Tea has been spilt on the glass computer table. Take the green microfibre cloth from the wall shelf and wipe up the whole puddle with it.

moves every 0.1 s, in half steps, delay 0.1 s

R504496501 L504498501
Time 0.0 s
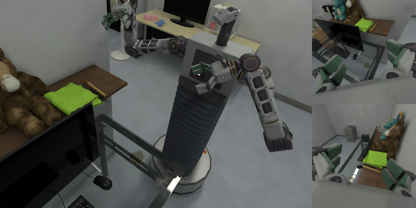C542 R461597489476538411412532537112e481666580 L560620424414551502495487599112e666666386

R501510496499498502500
R496530488496494505500
R490556475493490508500
R483578461491488512500
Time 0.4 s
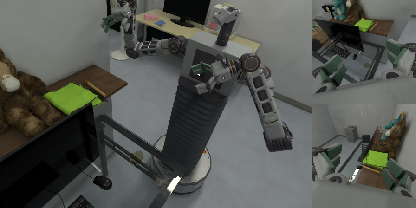C542 R460603487479535409410530532112e484674577 L560620424414551502495487599112e666666386

R481592450492488514500
R483592444492488514500
R487586439495490513500
R487580433498492512500
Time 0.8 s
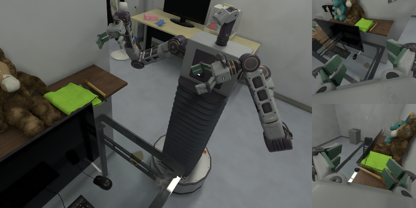C542 R455622475484528406405522523112e494691573 L560621424414551502495487599112e666666386

R485574428501494509500
R483570421505496508500
R481564416510498508500
R478558412512498507500
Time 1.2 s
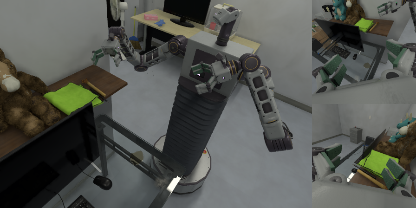C542 R451638459485530406403515520112e495693572 L560621424414551502495488599112e666666386

R475546415517500506500
R470536422522502504500e442442473
R466526433523502502500e441438464
R464518450523500502500e446434468
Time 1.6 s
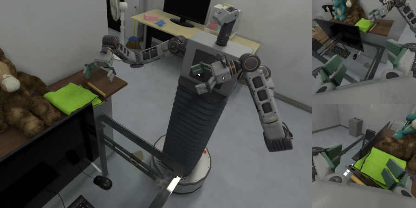C542 R445647441485543411403510521112e484682567 L560620424414551502495488599112e666666386

R462510466523500502500e451432477
R463506475523500502500
R456506481523500502500e467462447
R447504486525498501500e477482427
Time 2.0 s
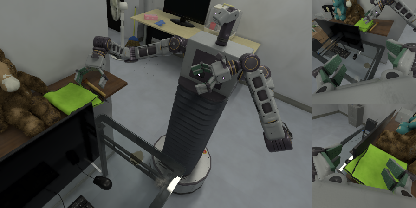C542 R437651434486557419402505521112e476671560 L560621424414551502495488599112e666666386

R443502491528496500500e481486416
R445502498526494499500e479470432
R447502505523494500500e480460452
R456500513519494501500
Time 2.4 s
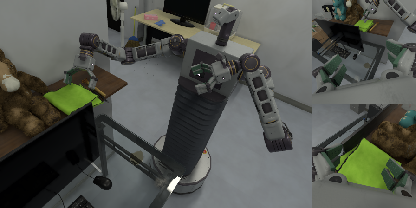C542 R424653433489571430401501517112e472666547 L560621424414551502495487599112e666666386

R472496513515496501500
R486496509
R497496503502500501500
hold
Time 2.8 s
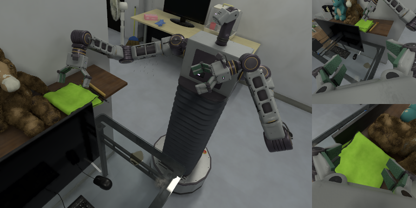C542 R419653434491575435401500514112e471663544 L560621424414551502495487599112e666666386

hold
hold
hold
R506494502
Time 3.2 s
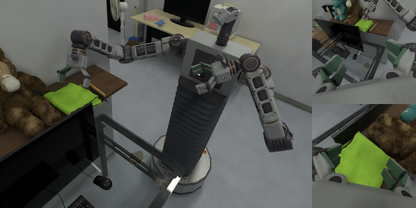C542 R419653434491575435401500514112e471663544 L560621424414551502495487599112e666666386

R507492503
R507492503
hold
hold
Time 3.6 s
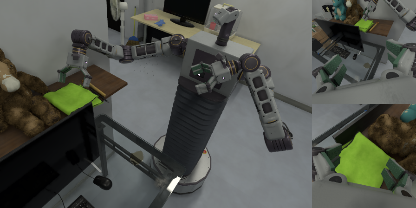C542 R420652435490575435401500515112e471663544 L560621424414551502495487599112e666666386

R503498499
R496514488
R490532477
R487544473
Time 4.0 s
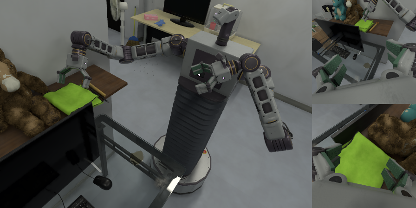C542 R419656432491575435401500514112e471664543 L560620424414551502495487599112e666666386

R487542478
R494534487
R501522496
R504518501 L506496502
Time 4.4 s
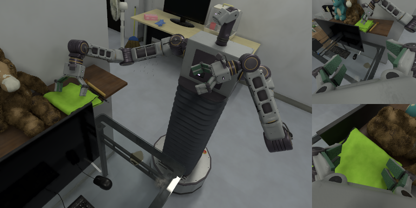C542 R416664429491575435401500514112e472666541 L560621424414551502495487599112e666666386

R503516503
R504514501
R504514501
R504514500
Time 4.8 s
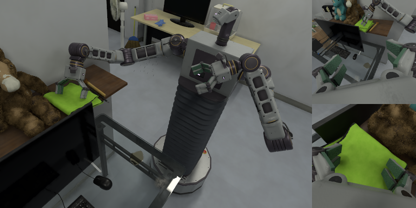C542 R416668429490575435401500515112e472667543 L560620424414551502495487599112e666666386

R504514500
R504512500
hold
hold
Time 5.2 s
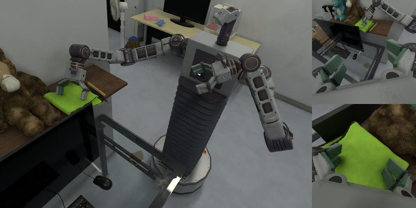C542 R417668429490575434401500515112e472668543 L560620424414551502495487599112e666666386

R502508501502500501490
R502508501500500500490
R503508499501500498490
R503510499501500498490
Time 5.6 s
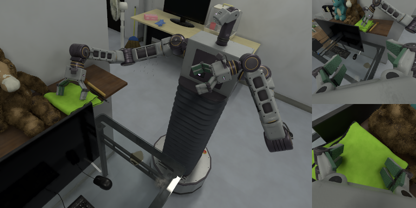C542 R417668429490575434401500515104e472667543 L560620424414551502495487599112e666666386

R503510497502500501490
R503512497502500501490
R501512496501500498490
R501512498
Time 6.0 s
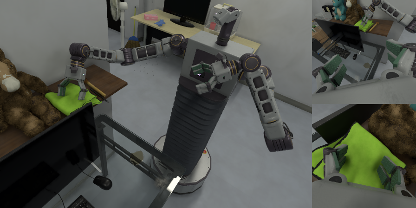C542 R417667429490575435401500515088e472667543 L561620424414551502495487599112e666666386

R501512498500500500497
R501510498
R503510497500500500490
R503510497500498500490
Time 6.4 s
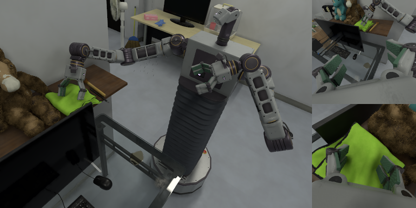C542 R417666429490575434401500515079e472667543 L560620424414551502495487599112e666666386

R503510499503498499490
R501510498503500499490
R503512497500500500490
R503510497500500500490
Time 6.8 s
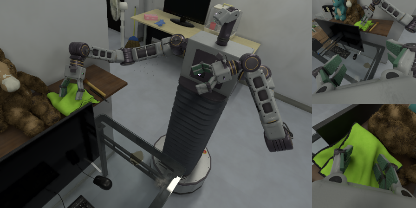C542 R417666429490575434401500514062e472666542 L560620424414551502495487599112e666666386

R503510499501500498494
hold
R503510499502500501490
R503510499502500501490
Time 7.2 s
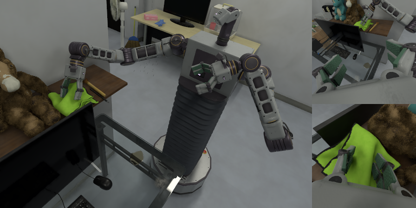C542 R417665429490575434401500515049e472666542 L560620424414551502495487599112e666666386

R503510499503500499490
R503508499501500498490
R503508499500500500490
R503508499500500500490
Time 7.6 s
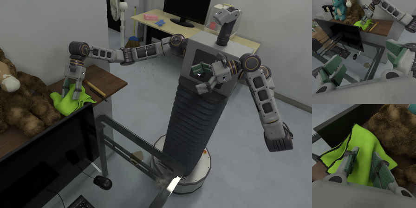C542 R416665429490575434401500515032e472666542 L560620424414551502495487599112e666666386

hold
hold
R503508499503500499490
R503508499503500499490
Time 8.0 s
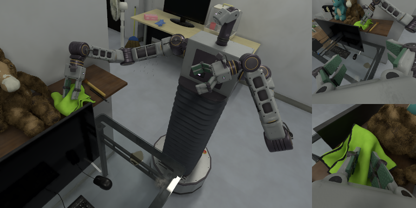C542 R416665429490575435401500515024e472666542 L560620424414551502495487599112e666666386

R504506501500500500490
R504506501500500500490
R502508501501500498490
R502508501503500499490
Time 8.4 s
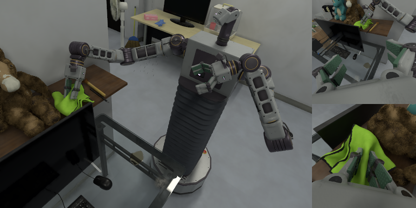C542 R416665429490575434401500515017e472666542 L560620424414551502495487599112e666666386

R503506499502498501491
R503506499500498500491
R502506501501500498492
hold
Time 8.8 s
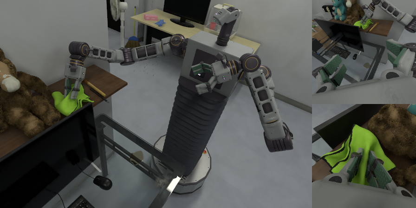C542 R417665429490575434401499514017e472666542 L560620424414551502495487599112e666666386

hold
hold
hold
R503484499
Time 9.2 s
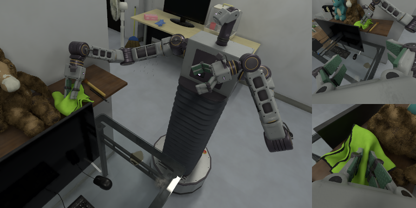C542 R417665429490575435401500515017e472666542 L560620424414551502495487599112e666666386

R503456499
R505420493
R507392488
R512380479498500499500
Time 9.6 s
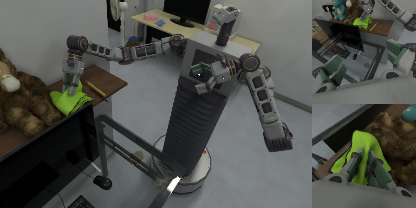C542 R416651427490575435401500514016e470660537 L560620424414551502495487599112e666666386

R515384472
R518406470498498499500e500456434
R516430476
R509464487
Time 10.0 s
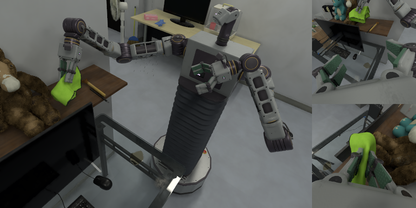C542 R419632421491575434401500514016e469650525 L560620424414551502495487599112e666666386

R504484495
R504496501
hold
hold
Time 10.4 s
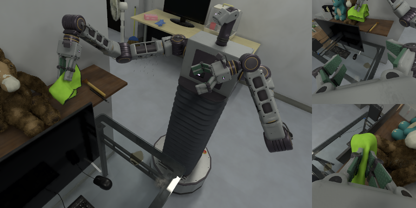C542 R419631421491575434401500514016e469649524 L560620424414551502495487599112e666666386

hold
hold
hold
hold
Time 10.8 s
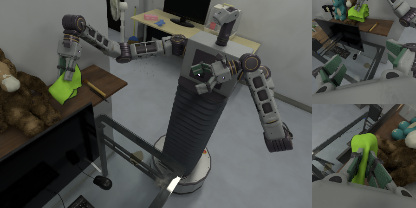C542 R419631421491575434401500514016e469649524 L560620424414551502495487599112e666666386

hold
hold
hold
hold
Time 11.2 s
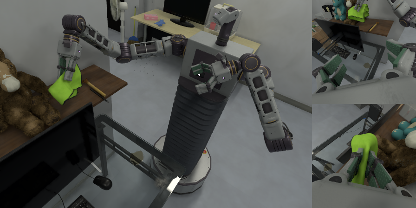C542 R419631421491575434401500514016e469649524 L560620424414551502495487599112e666666386

hold
hold
hold
hold
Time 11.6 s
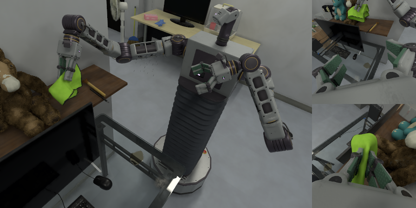C542 R419631421491575434401500514016e469649524 L560620424414551502495487599112e666666386

R506490500
R513468488
R525444473498498499500
R545432455
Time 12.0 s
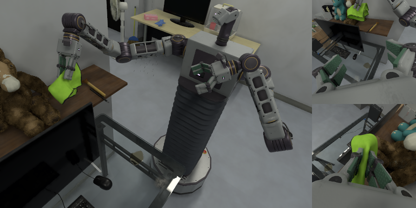C542 R421625418492575434401500513016e469646521 L560620424414551502495488599112e666666386

R564434445497500501500
R585456447496502500500
R598482456
R605512472e510538485
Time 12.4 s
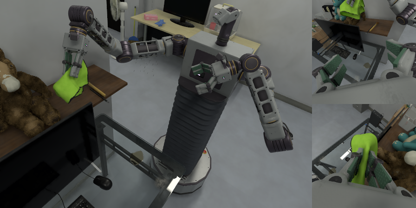C542 R437617407490573433401500514016e471643513 L560621423414551502495487599112e666666386

R604530486498500499500
R601544498498502499500
R598552506498502499500
R593560514
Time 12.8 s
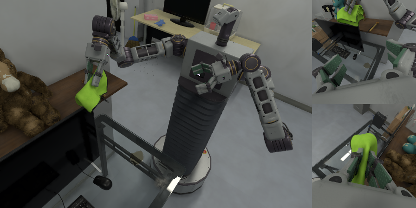C542 R458625405489572431401500515016e472654516 L560620424414551502495487599112e666666386

R589564519
R586568522499500497500
R582574525e511554532
R580578527e514556535
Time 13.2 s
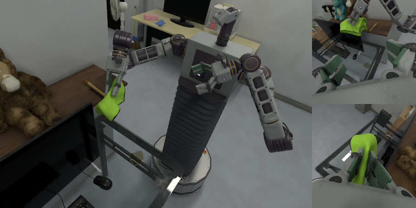C542 R476640410489571431401500515016e473665524 L560620424414551502495487599112e666666386

R575580529
R570582529502500501500
R568586530
R563588531503498499500
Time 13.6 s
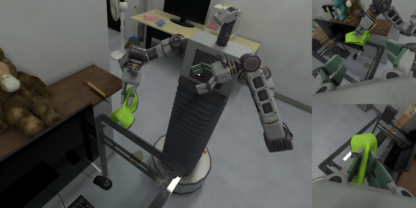C542 R491657415489572431401500515016e476674534 L560620424414551502495487599112e666666386

R559590529501496498500
R556594528501496498500
R550596526503494499500
R544600524503494499500e522532549
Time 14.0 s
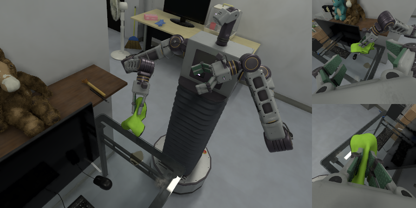C542 R502677421492572432401500513016e479681545 L560620424414551502495487599112e666666386

R539600521503492499500e524530548
R533604519502490501500
R528606517502490501500
R523610513503490499500
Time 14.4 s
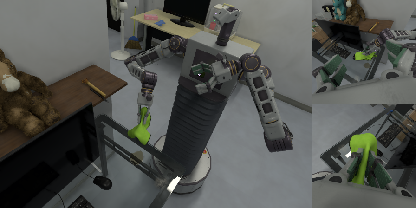C542 R509699425495573432400500507016e484686556 L560620424414551502495487599112e666666386

R516610508503488499500
R507610503503486499500
R500610500503486499500
R493608495503486499500
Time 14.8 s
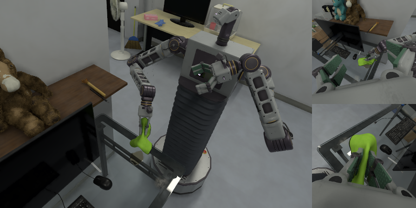C542 R511723425501575434400501499016e488690561 L560620424414551502495487599112e666666386

R490606492502486501500
R485606488502484501500
R482604485502486501500
R480592484502488501500
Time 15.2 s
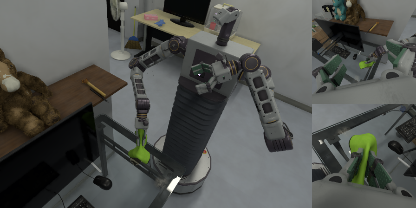C542 R508746422507576435400501490016e491693559 L560620424414551502495487599112e666666386

R484582485502490501500
R487564491502492501500
R492552493
R495538496500496500500
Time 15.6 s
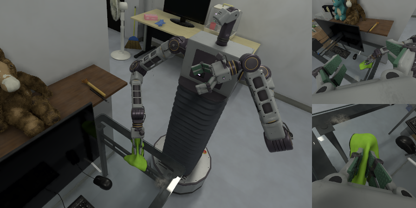C542 R505761420510577436401501486016e493697555 L560620424414551502495487599112e666666386

R498528499
R500512500
R502504501
hold
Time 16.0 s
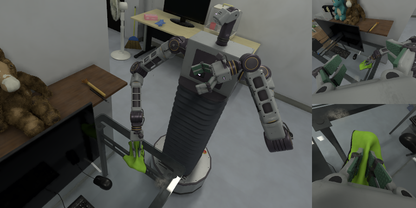C542 R504765419510576436401501485016e494698554 L560620424414551502495487599112e666666386

hold
R494502498
R481504493
R482504485
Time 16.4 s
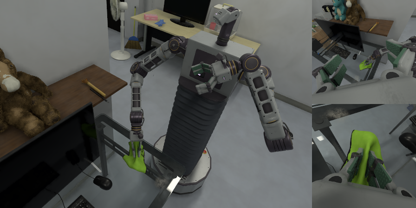C542 R503766419510577436401501485016e494698553 L560620424414551502495487599112e666666386

R498504478
R518502481
R531504497
R535506516
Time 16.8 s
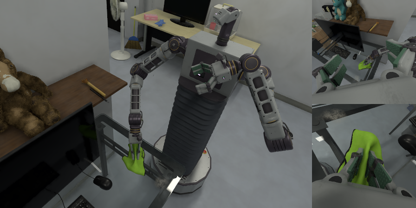C542 R504766415510576436401501485016e495699550 L560621423414551502495487599112e666666386

R532506529
R521506540
R509508549
R487508544
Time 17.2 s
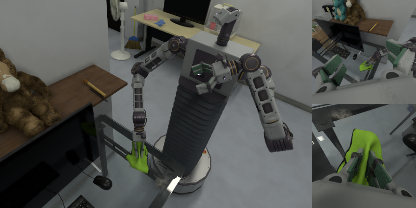C542 R508767422510576436401500485016e495699557 L561620424414551502495487599112e666666386

R462506531
R448506508
R445506487
R457506466
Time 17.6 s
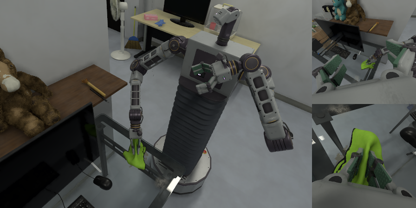C542 R500767424511576436401501485016e492695558 L560620424414551502495487599112e666666386

R477506448
R503506437
R530506432
R556506455
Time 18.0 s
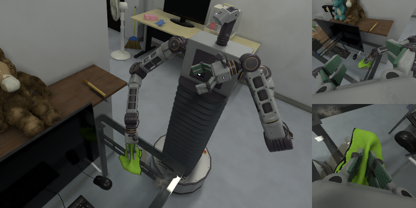C542 R498767412510576436401501485016e494699547 L560620424414551502495487599112e666666386

R575508495
R574508535
R559510564
R535510582
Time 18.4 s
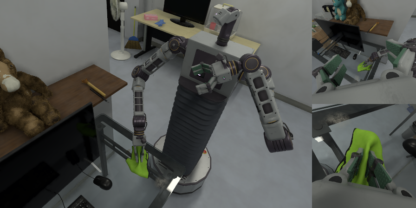C542 R511767415510576436401500485016e498702551 L561620423414551502495487599112e666666386

R512510592
R481510583
R448510562
R425510529
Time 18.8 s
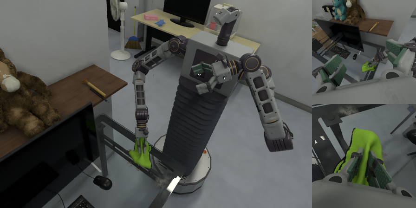C542 R509767431511576435401501485016e494695564 L561620424414551502495487599112e666666386

R415508493
R421506461
R436506439
R463506424
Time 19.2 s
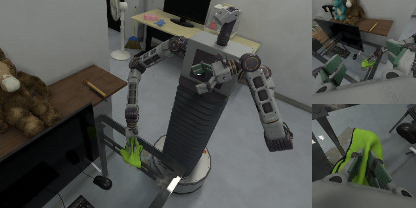C542 R493768424511576436401501485016e490693557 L560620424414551502495487599112e666666386

R493506414
R524506415
R549506423
R570508446
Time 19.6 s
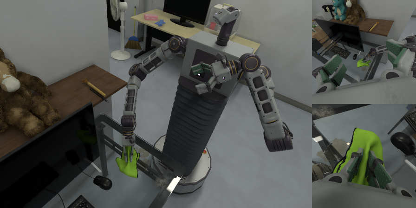C542 R495768407510577436401501485016e494699542 L560620424414551502495487599112e666666386

R586508477
R591508514
R586510544
R572510569
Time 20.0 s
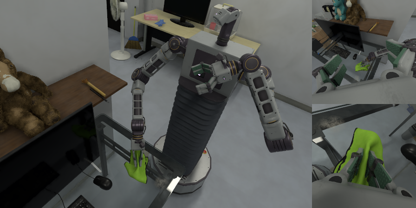C542 R512767407510576436401500485016e499703543 L561620423414551502495487599112e666666386

R550510586
R530512595
R511512599
R489510596
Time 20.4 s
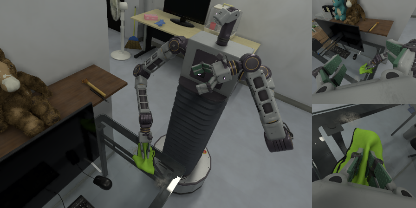C542 R518767424510576435401500485016e499701559 L561620424414551502495487599112e666666386

R464510589
R438510566504498501500
R418510539
R426508519
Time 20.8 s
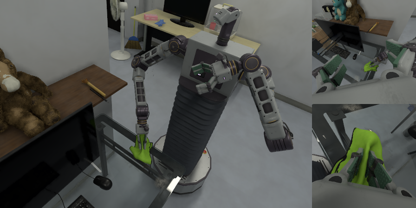C542 R508767437511576436401501485016e492691569 L561620424414551502495487599112e666666386

R457508507
hold
hold
R498508506
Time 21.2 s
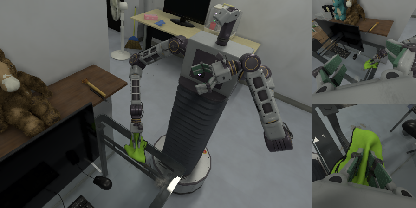C542 R503767438511576436401501485016e490689569 L560620424414551502495487599112e666666386

R495508502
R468508490
R435506473
R420506456
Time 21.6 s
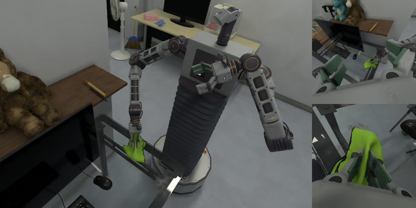C542 R497768435511576436401501485016e489689566 L561620424414551502495487599112e666666386

R427506444502500501500
R450506429
R475506415
R501506408
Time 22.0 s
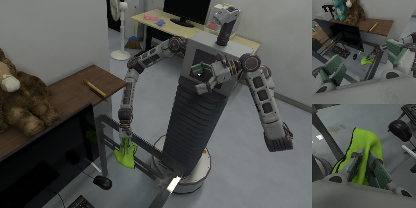C542 R485768421511577437401501485016e488692553 L560620424414551502495487599112e666666386

R520506409
R541508415
R558508422
R576508441
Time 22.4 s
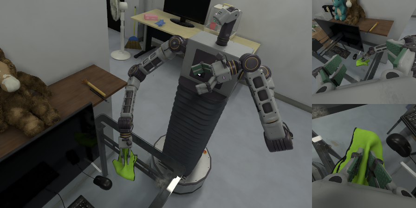C542 R491768403510577437401500485016e493698537 L560620424414551502495487599112e666666386

R587510463
R597510492
R597510520
R589512547
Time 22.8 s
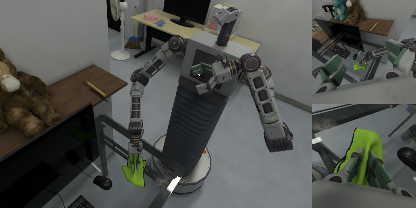C542 R509767399509576436401500485016e498702535 L560620423414551502495487599112e666666386

R580512565503498499500
R562512579
R546512591
R527512596
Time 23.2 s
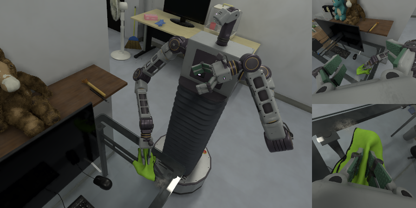C542 R521767413510576436401500485016e500704548 L561620424414551502495487599112e666666386

R512512601
R493512600
R477510598
R454510585
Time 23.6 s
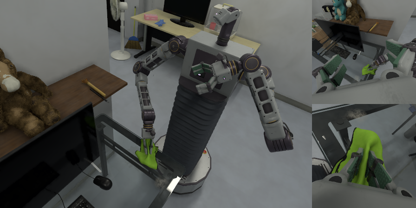C542 R521767432510576436401500485016e497697565 L561620424414551502495487599112e666666386

R435510569
R418508546
R409508525
R405508496
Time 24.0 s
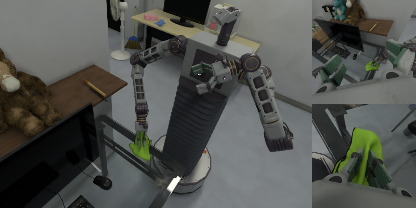C542 R506767442511576436401501485016e490687572 L561620424414551502495487599112e666666386

R408506471
R414506456
R421506450
R434504438
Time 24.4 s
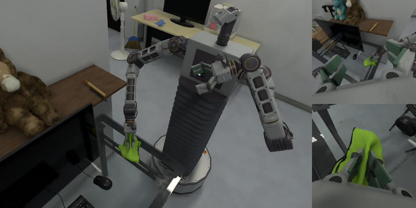C542 R489768434511577437401501485016e486686564 L560620424414551502495487599112e666666386

R452506426
R478506412
R503506409
R522506410
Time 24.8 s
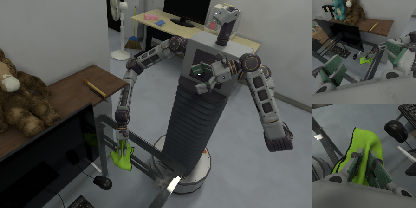C542 R482768417510577437401501485016e487691548 L560620424414551502495488599112e666666386

R534506412
R545508412
R550508414
R553508418
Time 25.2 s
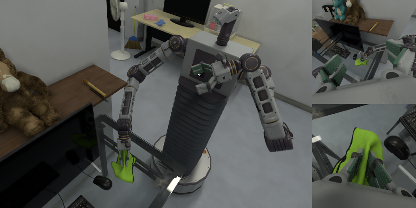C542 R489768399510577437401500485016e492696532 L560620424414551502495487599112e666666386

R555510418
R554510420
R554508420
R555510418
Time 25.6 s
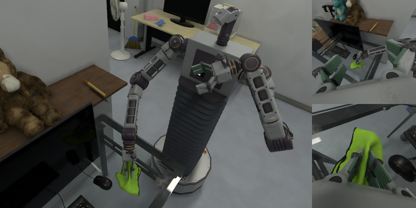C542 R499768382510577437401500485016e499698516 L560620424414551502495488599112e666666386

R552510420500500500500
R545508434
R533508453
R520510476
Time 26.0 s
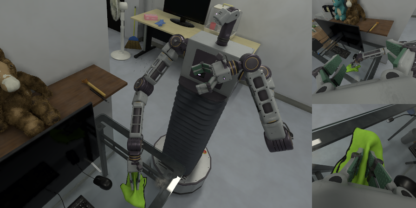C542 R507768367510577437401500485016e506696501 L561620424414551502495487599112e666666386

R511510494
hold
hold
hold
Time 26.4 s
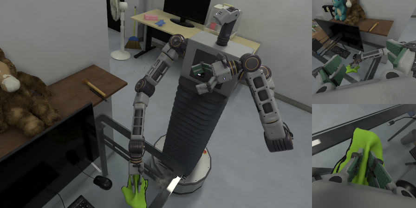C542 R508768366509577437401500485016e507696500 L560620424414551502495487599112e666666386

R510510513
R523510535
R537512559
R546510582
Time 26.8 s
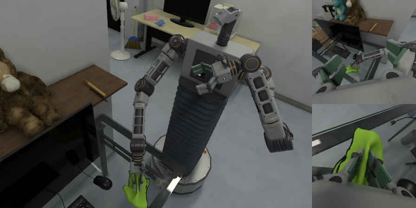C542 R512768371509576436401500485016e505699506 L561621423414551502495487599112e666666386

R550512592
R550512592
R549512585
R546512582
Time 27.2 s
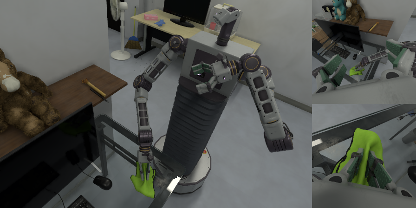C542 R521767388509576436401500485016e502703523 L561620424414551502495487599112e666666386

R544512579
R541512576
R533512571
R516512564
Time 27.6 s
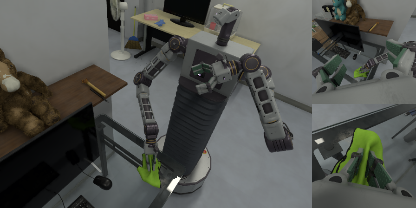C542 R529767402510576436401500485016e502705536 L561620424414551502495487599112e666666386

R494512555
R471512542
R456512524
R451512500
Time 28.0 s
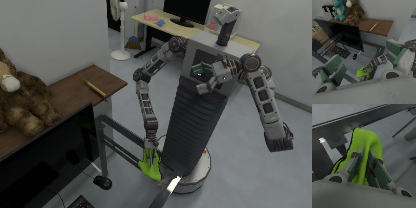C542 R525767410511576436401501485016e499703543 L561620424414551502495487599112e666666386

R459510478
R475510460
R501510458
R524508464
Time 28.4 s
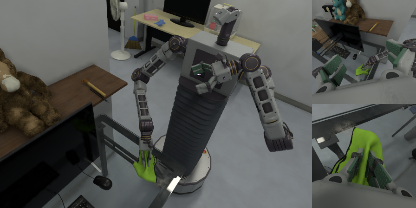C542 R520768403510577437401501485015e498703537 L560620424414551502495487599112e666666386

R541508482
R550508504
R546508526
R530510544
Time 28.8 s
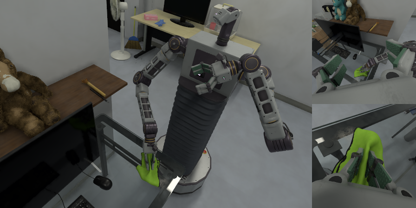C542 R528767402510576436401500485016e502705536 L560620423414551502495487599112e666666386

R504510551
R479510548
R462510531
R454510508
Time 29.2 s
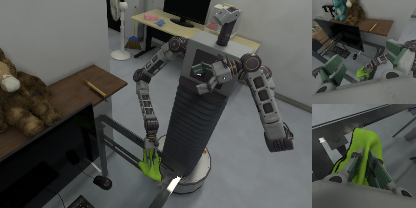C542 R526767410511576436401501485016e499704543 L561620424414551502495487599112e666666386

R453510484
R461510461
R471508442
R476508429
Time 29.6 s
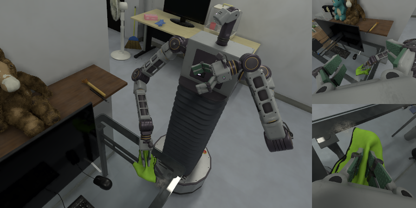C542 R519768403511577437401501485016e498702537 L560620424414551502495487599112e666666386

R478508419
R479508415
R479506410
R478506408
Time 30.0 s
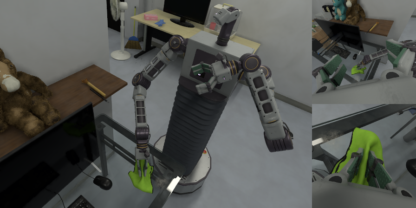C542 R514768385511577437401501485016e501701520 L560620424414551502495487599112e666666386

R478506412
R482506429
R488506453
R495506479
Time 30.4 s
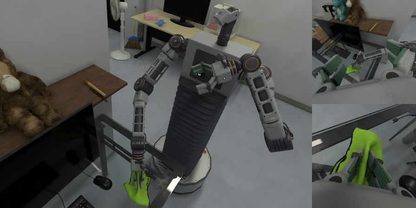C542 R510768370510577437401501485016e506698504 L561620423414551502495487599112e666666386

hold
hold
hold
R501504503500500500524
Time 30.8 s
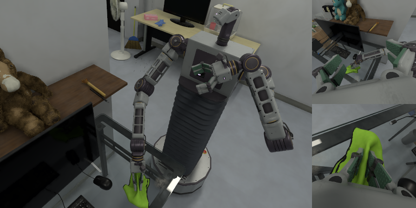C542 R510768369510577437401500485016e506697503 L561620424414551502495487599112e666666386

R501500503500500500540
R501496503500500500540
R503490503500500500540
R507478505500500500536
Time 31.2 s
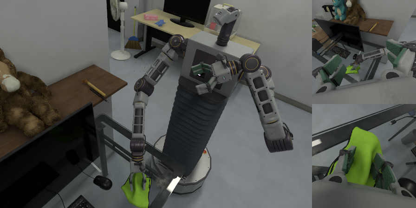C542 R510767369510577437401500485074e505697504 L560621423414551502495487599112e666666386

R510460506500500500538
R516436508
R524418511
R529408513
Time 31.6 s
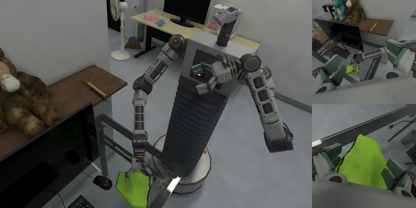C542 R513756370510577437401500485112e502696507 L561620424414551502495487599112e666666386

R531408514
R531418514
R527432513
R518450509
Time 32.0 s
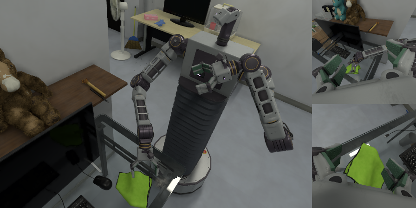C542 R519739373510577437401500485112e498695510 L561620424414551502495487599112e666666386

R511466504
R505484504
R503492503
hold
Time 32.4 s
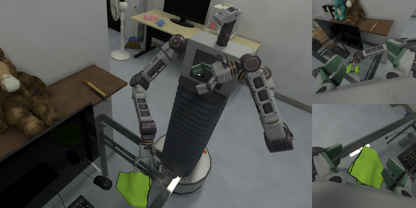C542 R520735374510577437401500485112e497694510 L560620423414551502495487599112e666666386

hold
hold
hold
R499498502
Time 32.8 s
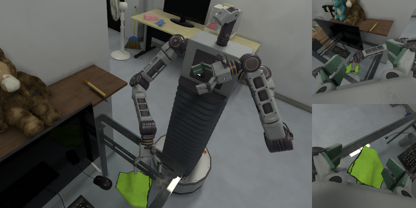C542 R521735374510577437401500485112e497694510 L560620423414551502495487599112e666666386

hold
hold
R499496502
hold
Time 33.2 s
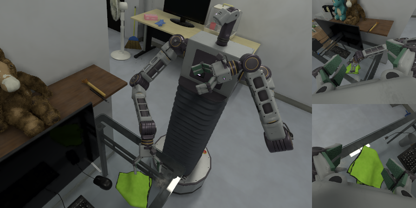C542 R520735374510577437401500485112e497694510 L560620423414551502495487599112e666666386

hold
hold
hold
hold
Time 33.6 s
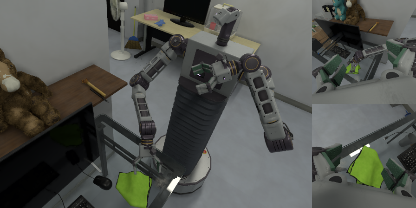C542 R520735374510577437401500485112e497694510 L560620423414551502495487599112e666666386

hold
hold
hold
hold
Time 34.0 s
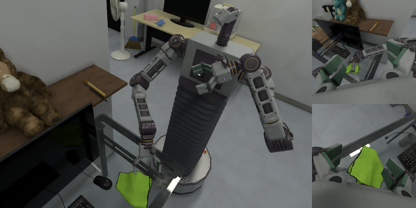C542 R520735374510577437401500485112e497694510 L560620423414551502495487599112e666666386

hold
hold
hold
hold
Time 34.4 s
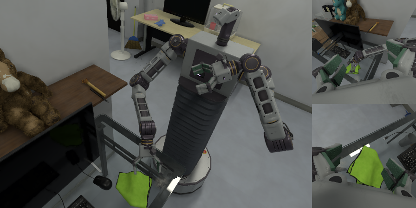C542 R520735374510577437401500485112e497694510 L560620423414551502495487599112e666666386

done
